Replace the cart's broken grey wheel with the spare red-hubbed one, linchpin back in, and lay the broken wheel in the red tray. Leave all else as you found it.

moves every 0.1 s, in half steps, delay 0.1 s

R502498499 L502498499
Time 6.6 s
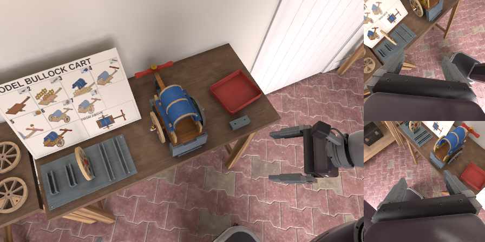C564 R557647297434573517515491599094e614551248 L465667245513573567585526454094e493565199

B503496500
R502500499 B512487500
B523476500
B531468500
B535464500
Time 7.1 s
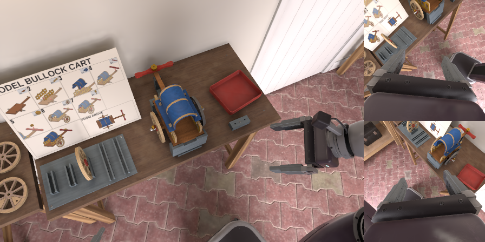C564 R559646309434573517515490598094e615551261 L468667256513573567585526455094e495565212

B534464500
B528469500
B519479500
B509491500
hold
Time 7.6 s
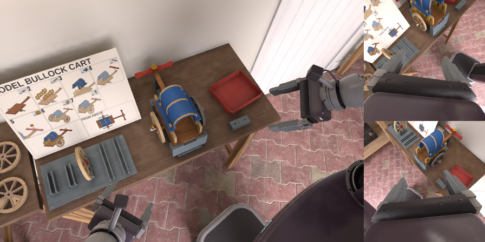C564 R562647330434573516515491599094e619551278 L471667277513574566585526454094e497565229

hold
hold
hold
hold
hold
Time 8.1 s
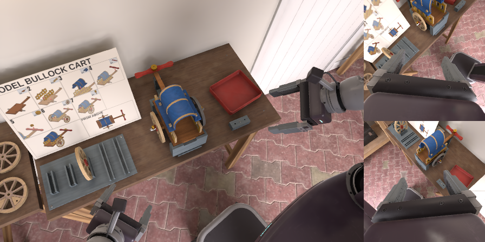C564 R561647328434573517515491599094e618551279 L470667275514573567585526454094e497565230

hold
hold
hold
R507506506504496494500 L513508499495506504500
R512512515507492486494 L524520501486512508495
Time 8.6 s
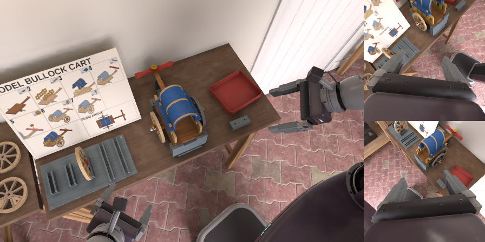C564 R561647328434573517514490599094e618551279 L470667275514573567585526454094e497565230

R516520524513486480500 L538532502479518513500
R521528530519480471495 L548540502472526517494
R527534541524476463500 L556550501467534524500
R531536552532470457492 L562558503461540531494
R532538565539464452500 L560560510461548542500
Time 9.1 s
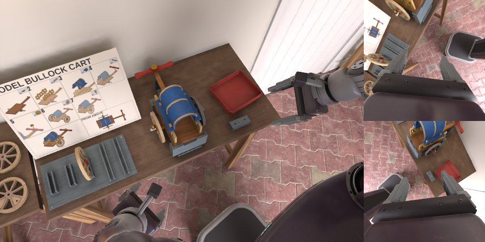C564 R567654336452586520491473596075e615551286 L482679276513589543566524429078e501564238

R533538577546460449492 L556556516464556549493
R525532585550456452500 L549552526469560553500
R519526585552454453492 L543544537475560555494
R510522584556450456500 L542538550484562558500
R497518585558446462493 L541530565493564559494
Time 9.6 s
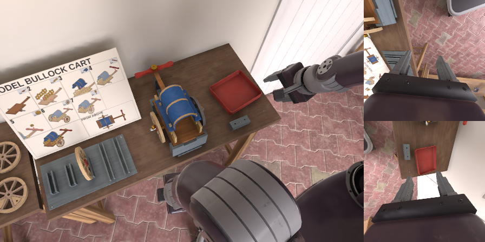C564 R573664359479586546439452563059e606555298 L495694284481597514508516402065e517570256

R484514584558444466500e477552539 L545524581501564556500e549536510
R471512578557442471492 L550518594508564553500
R457516571555438476500 L555516601515562548500
R449518561555434480492 L562510600519560542500
R442520544552430484500 L567506594523556536500
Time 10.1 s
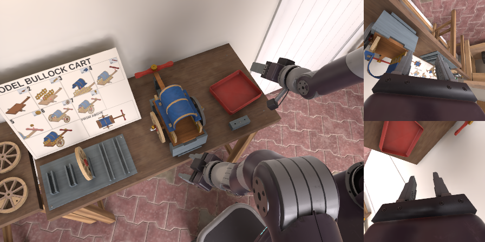C564 R565669381467562571409459494036e600570310 L509700308450578539445507417059e539587264

R437526531547428488492 L571504586523550530500
R436532517544424491500 L566502575522544523500
R435540504541420494500 L560502564520540518500
R438548490533418497500 L553502552519534514500
R445554481527418498500 L544500541516526509500
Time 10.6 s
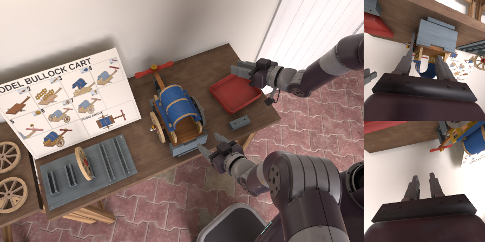C564 R547678387425539554437485424028e599589329 L526702329457555571415501448059e549601270

R457556472522422500500 L533500528511520506500
R467558466517426500500 L522500517508514503500
R477558464510432498500 L509498507
R487554467506440498500 L500498500502502499500
R494548470504448499500
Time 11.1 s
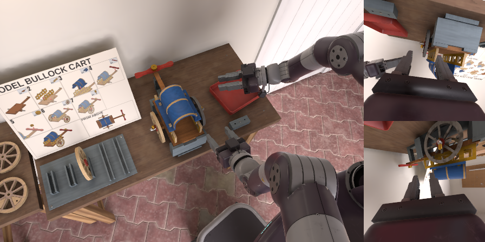C564 R537696379407536494506500400028e600616348 L533702335465547581408500460059e552607272

R499542475501456497500 L499500498
R502534478501464497500
R502528482501472497500
R501520487499480498500
R500512489499488498500
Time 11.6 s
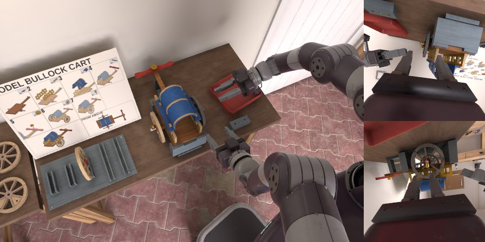C564 R537705375414537466536500407028e599629351 L533702335465547581408500460059e552607272

R500504494500494500500
R500500496
hold
hold
hold
hold
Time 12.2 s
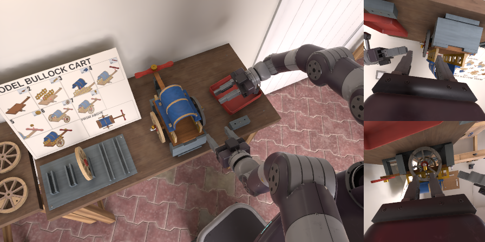C564 R537706374415537462540500409028e598632352 L533702335465547581408500460059e552607272

hold
hold
hold
R499494496 L499496496
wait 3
L494498511501500502468
R496500495500500500497 L486498525
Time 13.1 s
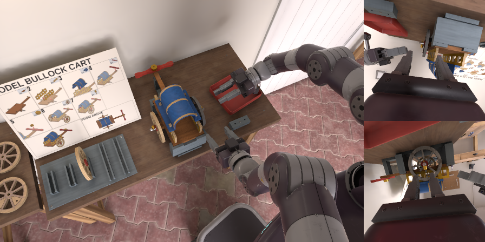C564 R537705373415537462540500408028e598632352 L532702335465547581408500460059e551607272

R485506489 L483500533
R472514483 L481502533
R463518478 L482504535
R461516477 L481508538
R468512478 L482510535
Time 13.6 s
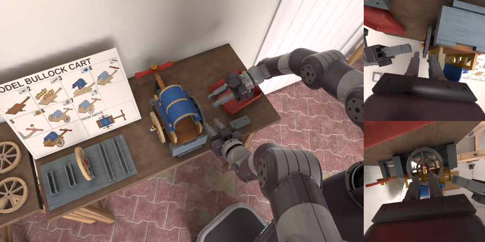C564 R530709370415537462541500409025e595634351 L527703346464547581408500460027e548610275

R474506484502500499497 L484510530
R478502487 L486510525
R478500489 L487510522
R480500488 L488510518
R482498488 L491508514500500500489
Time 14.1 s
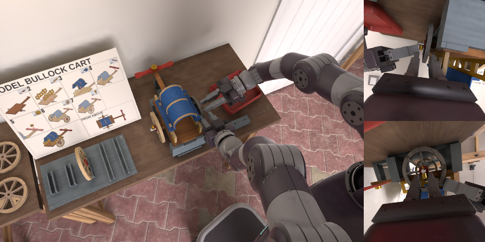C564 R523711367415538462541500409022e590635349 L523706354464547581409500460027e545615280

R488498492 L493502505
R496498495500500500478 L495498498500500500485
L496498495
R501496497
L499498496
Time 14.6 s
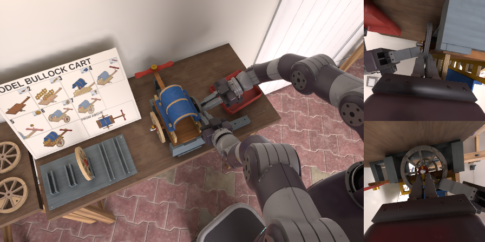C564 R521711366415538462541500409010e588635348 L521707355464547581409500460009e544616281

hold
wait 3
R499488498499500503500
R501476497498500505500
R501470497
R501468497
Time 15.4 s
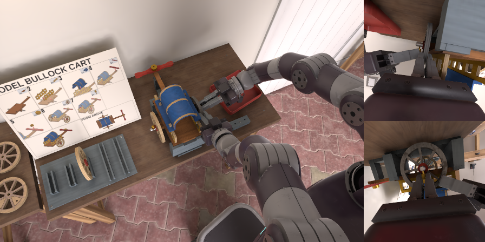C564 R522709366415536462540500409010e588634348 L521707355464547581409500460009e543616281

R510466503
R522464506502500499500
R538452515500502496500
R550440523501504493500 L502498499
R548428528504508490500 L517498504
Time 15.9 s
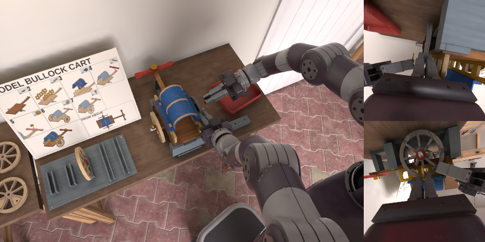C564 R526699368414537464539500408010e592624349 L521707355464547581409500460009e543616281

R539420532505512485500 L532498511
R535416533505514485500 L540498514
R532418530505516485500 L542496513501500497500
R526428526503514486500 L541490512501498493500
R519440520504510488500 L540482508502496488500
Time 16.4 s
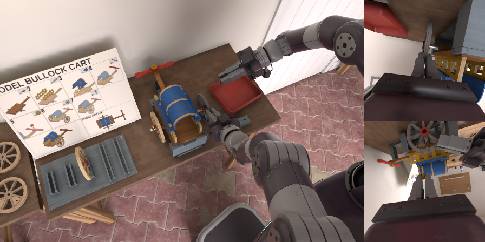C564 R537679377416548476527500404010e600600345 L529707359464547581409500459009e549617282

R514456514503508492500 L536468505504492479500
R510470509502506495500 L535460501506488472500
R503484503 L536462503506484467500
L533468508506484467500
R499498498 L527482515508486467500
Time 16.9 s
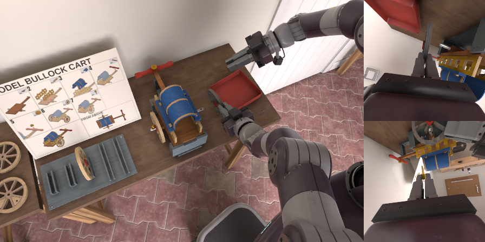C564 R541668381418555483521500402010e602591341 L540700361467551579415521451009e554610280

L522496522509486468500
L519504525507484469500
L517506528506484467500
L519508527508486467500
L519508525508486467500
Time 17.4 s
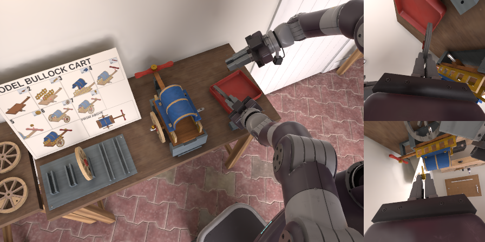C564 R541668382418554483521500402010e602591341 L546699368471555578434548442009e556611282

L519506525506486467500
L517506528506486467500
L517508528509486468500
L517508528509486468500
L519506527506486467500
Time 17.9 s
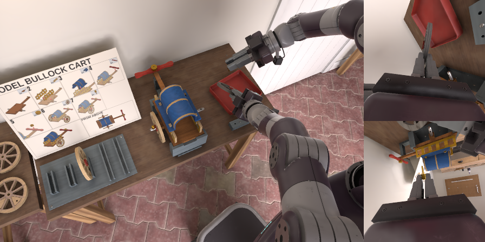C564 R541668382418554483521500402010e602591341 L552702377478557579464570439009e557618285

L519506525506486467500
L519506525508486467500
L517506528509486468500
L516506524508488471500
L514504518506490476500
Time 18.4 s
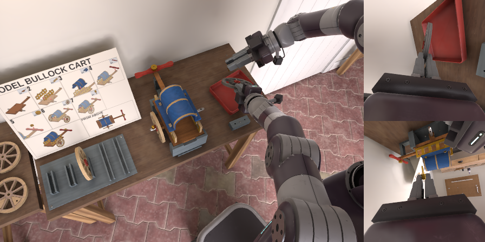C564 R541668382418554483521500402010e602591341 L556704384483558580493580440009e557623287

L510502513504492483500
L506500509504494488500
hold
L499498498
Re501500502 Le497516493
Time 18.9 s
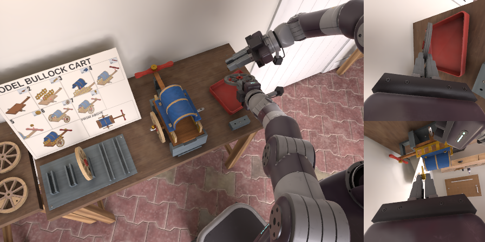C564 R541668382418554483521500402010e602591341 L559706388487558581509582443009e557628288

hold
hold
hold
L495514498
L490530502
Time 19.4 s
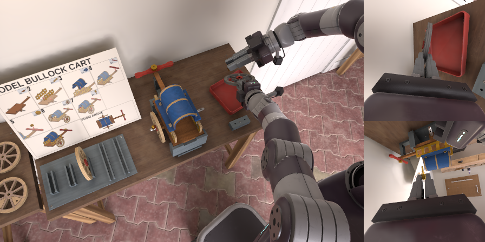C564 R541668382418554483521500402010e602591341 L559706388487557581509582443009e557629287

L490534502
L494530500
L497526497
L499522496502500499510
L500512496
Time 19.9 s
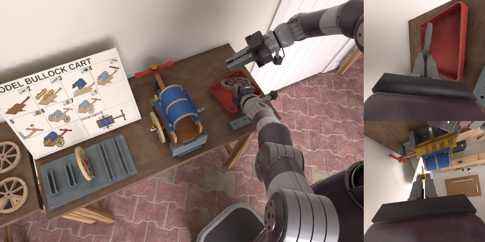C564 R541668382418554483521500402010e602591341 L557715389486558581509582443009e556638288

hold
hold
L499498498500500500532
hold
hold
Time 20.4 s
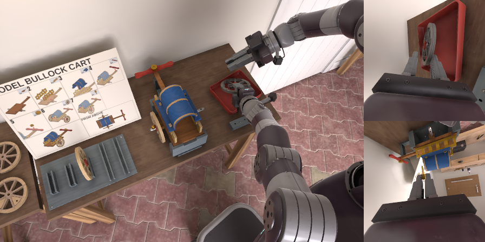C564 R541668382418554483521500402010e602591341 L557716389486557581509582443049e556640288

L500496496
L500496496500500500533
hold
hold
hold
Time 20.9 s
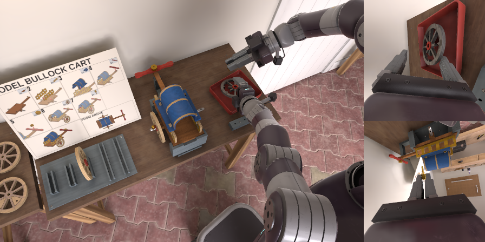C564 R541668382418554483521500402010e602591341 L557716389486557581509582443084e556640288

hold
hold
L501484480
L504472462
L504466451501502502500
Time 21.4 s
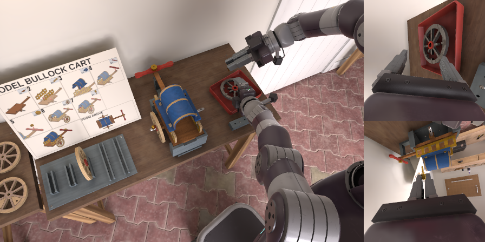C564 R541669382418554483521500402010e602591341 L557714387487557581509582443084e556638287

L499466442498504505500
L488460427496506512500
L482454410495508519500
Re501504502 L476448396492512523500e490410442
L473446388491514525500
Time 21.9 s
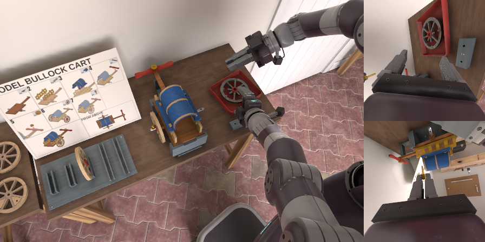C564 R541668382418554482521500402010e602591341 L555702364486559580494580440084e554617270

L468446388491514527500
L460452389492514529500
L443458396491514532500
L427472402490516534500
L410482420490516534500
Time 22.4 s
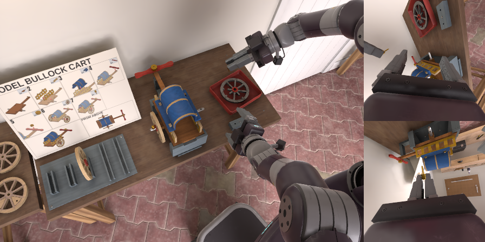C564 R541668381418554483521500402010e602591342 L544690338482560578467571438084e550598257

L400494432490516534500
L393502442490516534500
L386506446490516534500
L382508448490516534500
L382510448490516534500
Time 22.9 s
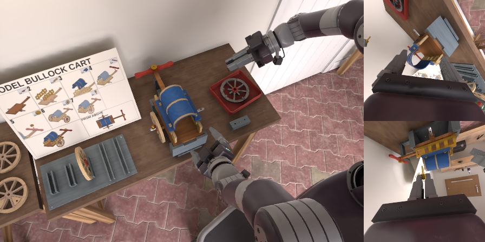C564 R541668381418554483521500402010e602591342 L516689322477561576437551441084e538591250

L380512447492516533500
L377514446491514532500
L376516448490514530500
L375518451492512529500
L375522451493510526500
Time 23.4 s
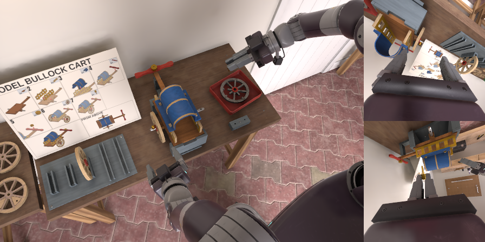C564 R541668381418554483521500402010e602591341 L480694307472559576416523451084e517596245

L375526451492510523500
L380524453493508520500
L388524456495508519500
L405520462496506517500
L423516468496504512500
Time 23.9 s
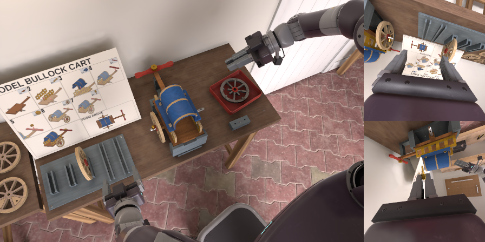C564 R541668381418555483521500402010e602591341 L452701296469558576409506458084e501604241

L445512477497502510500
L464506484497500508500
L482502492
hold
L501498497
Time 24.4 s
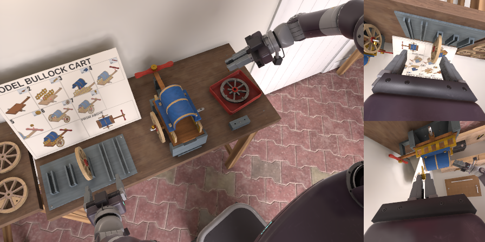C564 R541668381418555483521500402010e602591341 L441703292467557575408500460084e493609238

L501498497500500500500
hold
hold
L502498499
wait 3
L502498499
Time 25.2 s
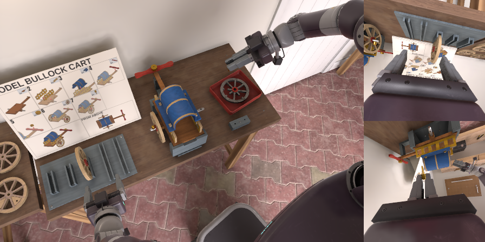C564 R541668381418555483521500402010e602591341 L441703292467557575408500460084e493609238

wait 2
L483498505500500500488
L461498511500500500468
L445500518
L438502523500500500483
L444504527
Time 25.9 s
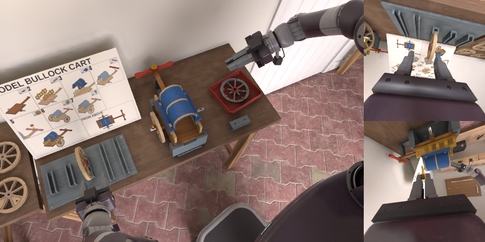C564 R541668381418555483521500402010e602591341 L432704295467558575408500460038e489612239

L456506530500498500496
L471506529
L483506526501500502497
L490506523
L493506520
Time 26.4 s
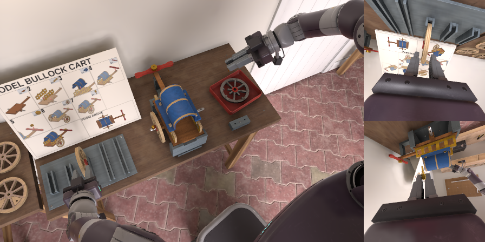C564 R541668381418555483521500402010e602591341 L422706303468557575408500460028e483619244

L496502512
hold
hold
L501498497500500500491
hold
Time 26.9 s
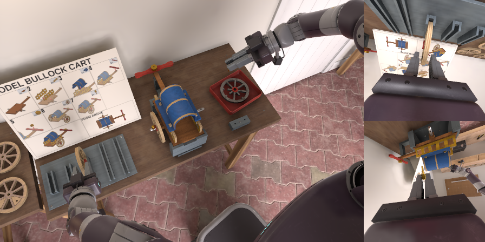C564 R541668381418555483521500402010e602591341 L421707306467557575408500460028e483621246

hold
hold
L502498499500500500481
hold
hold
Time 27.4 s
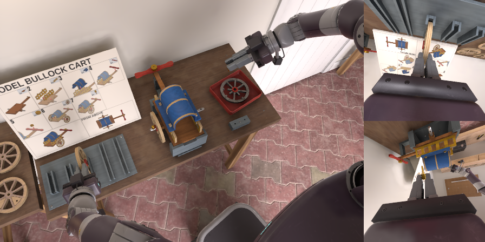C564 R541668381418555483521500402010e602591341 L421707306467557575408500460009e482621246

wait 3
L504476499
L504452499
L506438500
L514434503
L533430513
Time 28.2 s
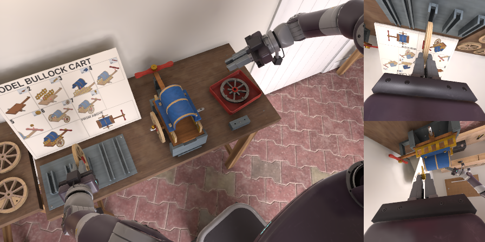C564 R541668381418555483521500402010e602591341 L422698306467558575409500460009e484613245

L554426522
L569424526
L576424528e564434505
L576424530e569440500
Re499502503 L576424530e566440499
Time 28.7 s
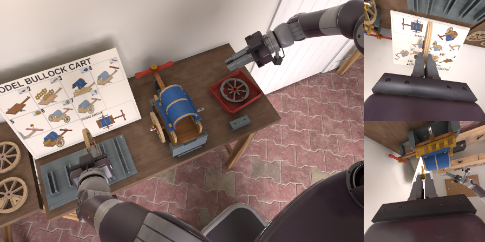C564 R541668381418554483521500402010e602591341 L438678312466557575409500459009e497595246

L579426531
L582430532
L584436533
Re500502500 L589442534503502501500e562458493
L594452536
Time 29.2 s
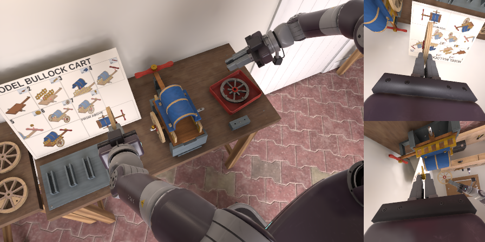C564 R541668381418554483521500402010e602591342 L459659321466557575409500459009e516580245

L597460537503502501500
L599468538504502500500
L600476540
L600484540504502500500
L602492539504502500500
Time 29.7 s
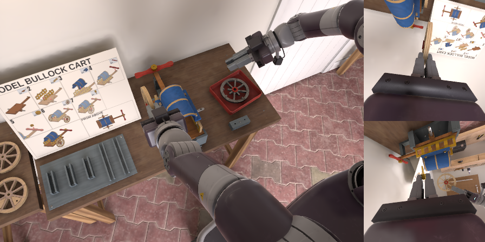C564 R541668381418554483521500402010e602591341 L485651332466555576409500459009e531574242

L604496540505500502500
L606498540505500502500
L604498538505502502500
L602498539
L602502539504502500500
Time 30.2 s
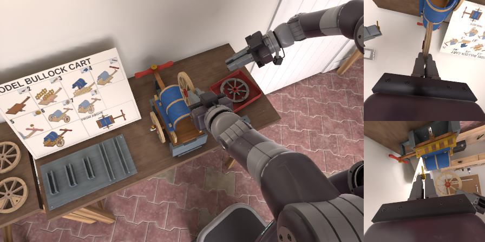C564 R541668381418554483521500402010e602591341 L512650344464551578409499459009e539571248

L600508540507502501500
L589530540
L573554538504502500500
L544578530
R499502496 L519596520
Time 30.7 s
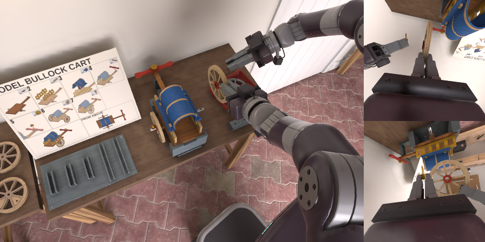C564 R541668382418554483521500402010e602591341 L535660355464548580409500459009e550577262

R498520490498494505500 L501604514
R495542483497490510500 L494604513
R495570476495484515500 L492600512
R495588472494480517500 L493596509
R495590472494480517500 L494580507
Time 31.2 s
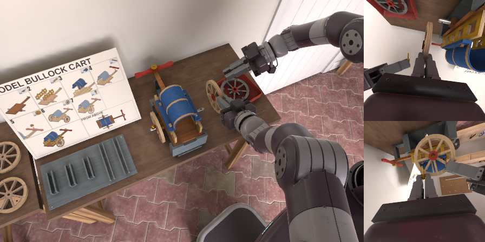C564 R540680378416547473530499405010e601601346 L535688360464548580409500459009e552598276

R493582473495484515500 L494564502
R491570478497492510500 L492550497
R489560483500496504500 L491542495
R487544490 L491534493
R491532493 L493528494
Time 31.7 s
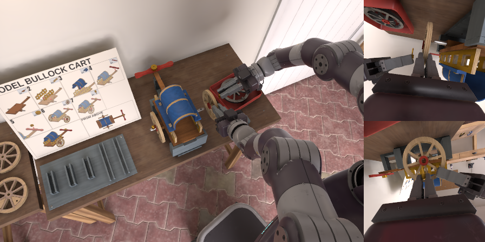C564 R538701373415537462541499409010e599626351 L533704361465548581408500460009e551613282

R496516495 L497516497
hold
hold
R499496498 L500496496
hold
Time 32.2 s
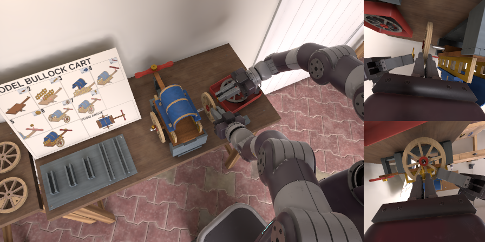C564 R537704373415538462541500409010e598630351 L533707360465548581408500460009e551617283

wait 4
L499498496
hold
hold
hold
L496500500508500503500
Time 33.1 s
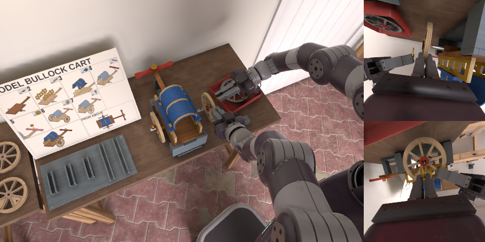C564 R537704373415538462541500409010e598630351 L533707360465548581408500460009e551617282

L493502499513500506500
L490504496510500504500
R499498496 L487500494505500502500
R486498491501500502500 L484500491
R473498485 L483498490
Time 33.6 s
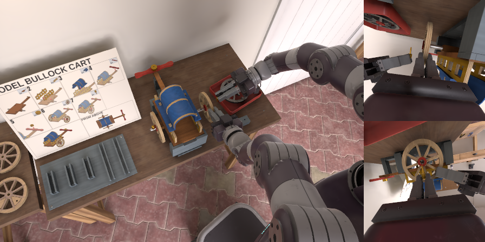C564 R536704373415537462540500409010e598630351 L530708360464541584408500460009e550621282

R465498482499500503500 L478498487
R462496481 L475498486
R464498480 L473498485
R467498483501502502500 L473498485
R474500484 L476498488
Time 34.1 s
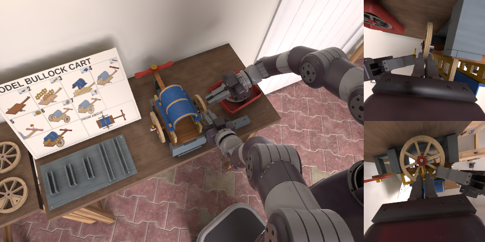C564 R527704368415536462541500409010e593630349 L524708357464541584408500460009e546620282

R480500488 L484498491
R483502490 L491498493
R486502491
R491500493
hold
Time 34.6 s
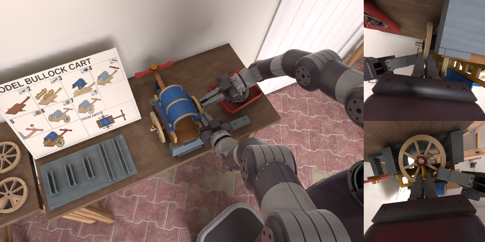C564 R522705366414535463540500408010e589631348 L521708356464541584408500460009e543620281

hold
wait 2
R501502497
R500508496
R499510496
R499510498
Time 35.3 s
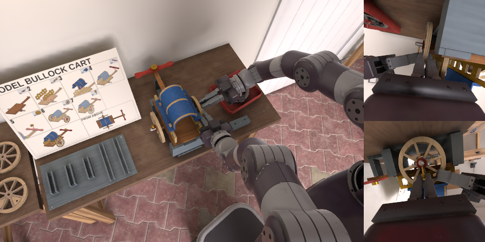C564 R522707366414535463540500408010e589632348 L521708356464541584408500460009e543620281

R499512498
R499514496501500497500
R499512496
R500512496501500497500
R501508497501500497500
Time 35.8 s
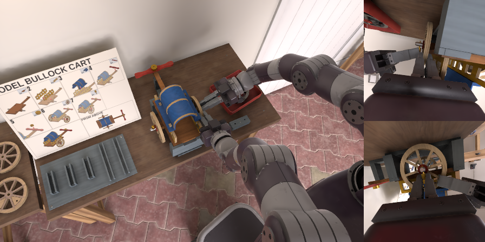C564 R521710366415536463540500408010e588635348 L521708356464541584408500460009e543620281

R499500498
hold
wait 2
R499498498500500500512 L501498497500500500510
R502498499 L505496496500500500509
R515496505 L510490483
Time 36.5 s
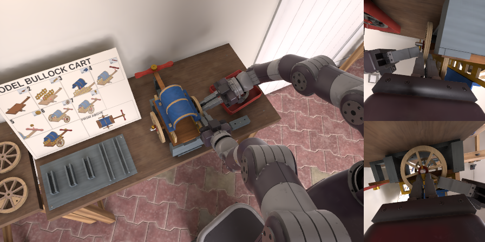C564 R522711366415537462540500409022e589636348 L521708356464541584408500460019e544619281

R532492511502500499505 L516484465
R542484513503500497500 L522476448
R545474516504500494510 L528470435
R550458519506500487500 L531462432
R554446522507500484507 L532456434495500498521
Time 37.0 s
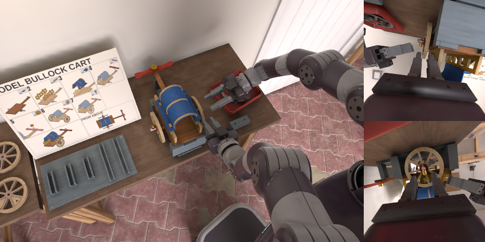C564 R531707370416541464540500408037e595627350 L527702344464541584408500460018e548610275

R551446520507500484500 L528458441487498494500
R543454517506498487503 L522468452479498491529
R530466512503498490500 L515476466482500492500
R520478507501498493500 L510484477487500494500
R510488503 L504492490492500497500
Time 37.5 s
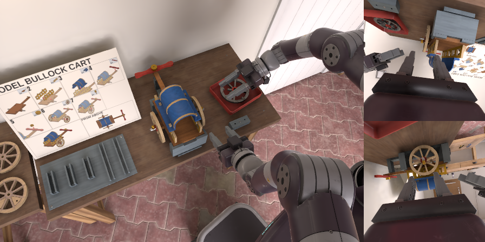C564 R543696375421551466540500408047e600615350 L533694332466553578408500460047e551596268

hold
hold
R499496496
L500498496
hold
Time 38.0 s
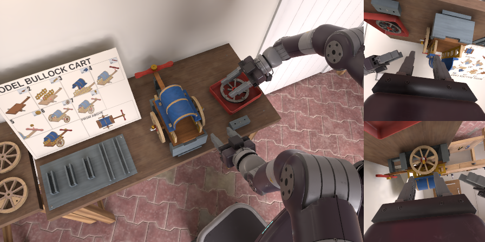C564 R544695376422553465541500409047e600613350 L534693331467556576408500460047e551594267

hold
hold
hold
hold
hold
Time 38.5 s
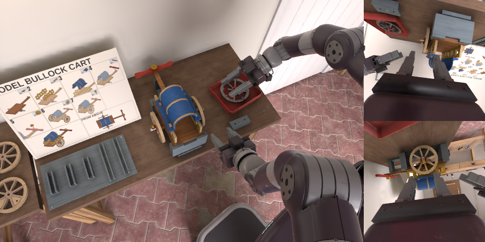C564 R544695376422553465541500409047e600613350 L534693331467556576408500460047e551594267

hold
hold
hold
hold
hold
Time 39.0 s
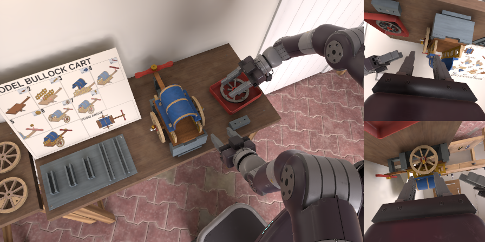C564 R544695376422553465541500409047e600613350 L534693331467556576408500460047e551594267

done
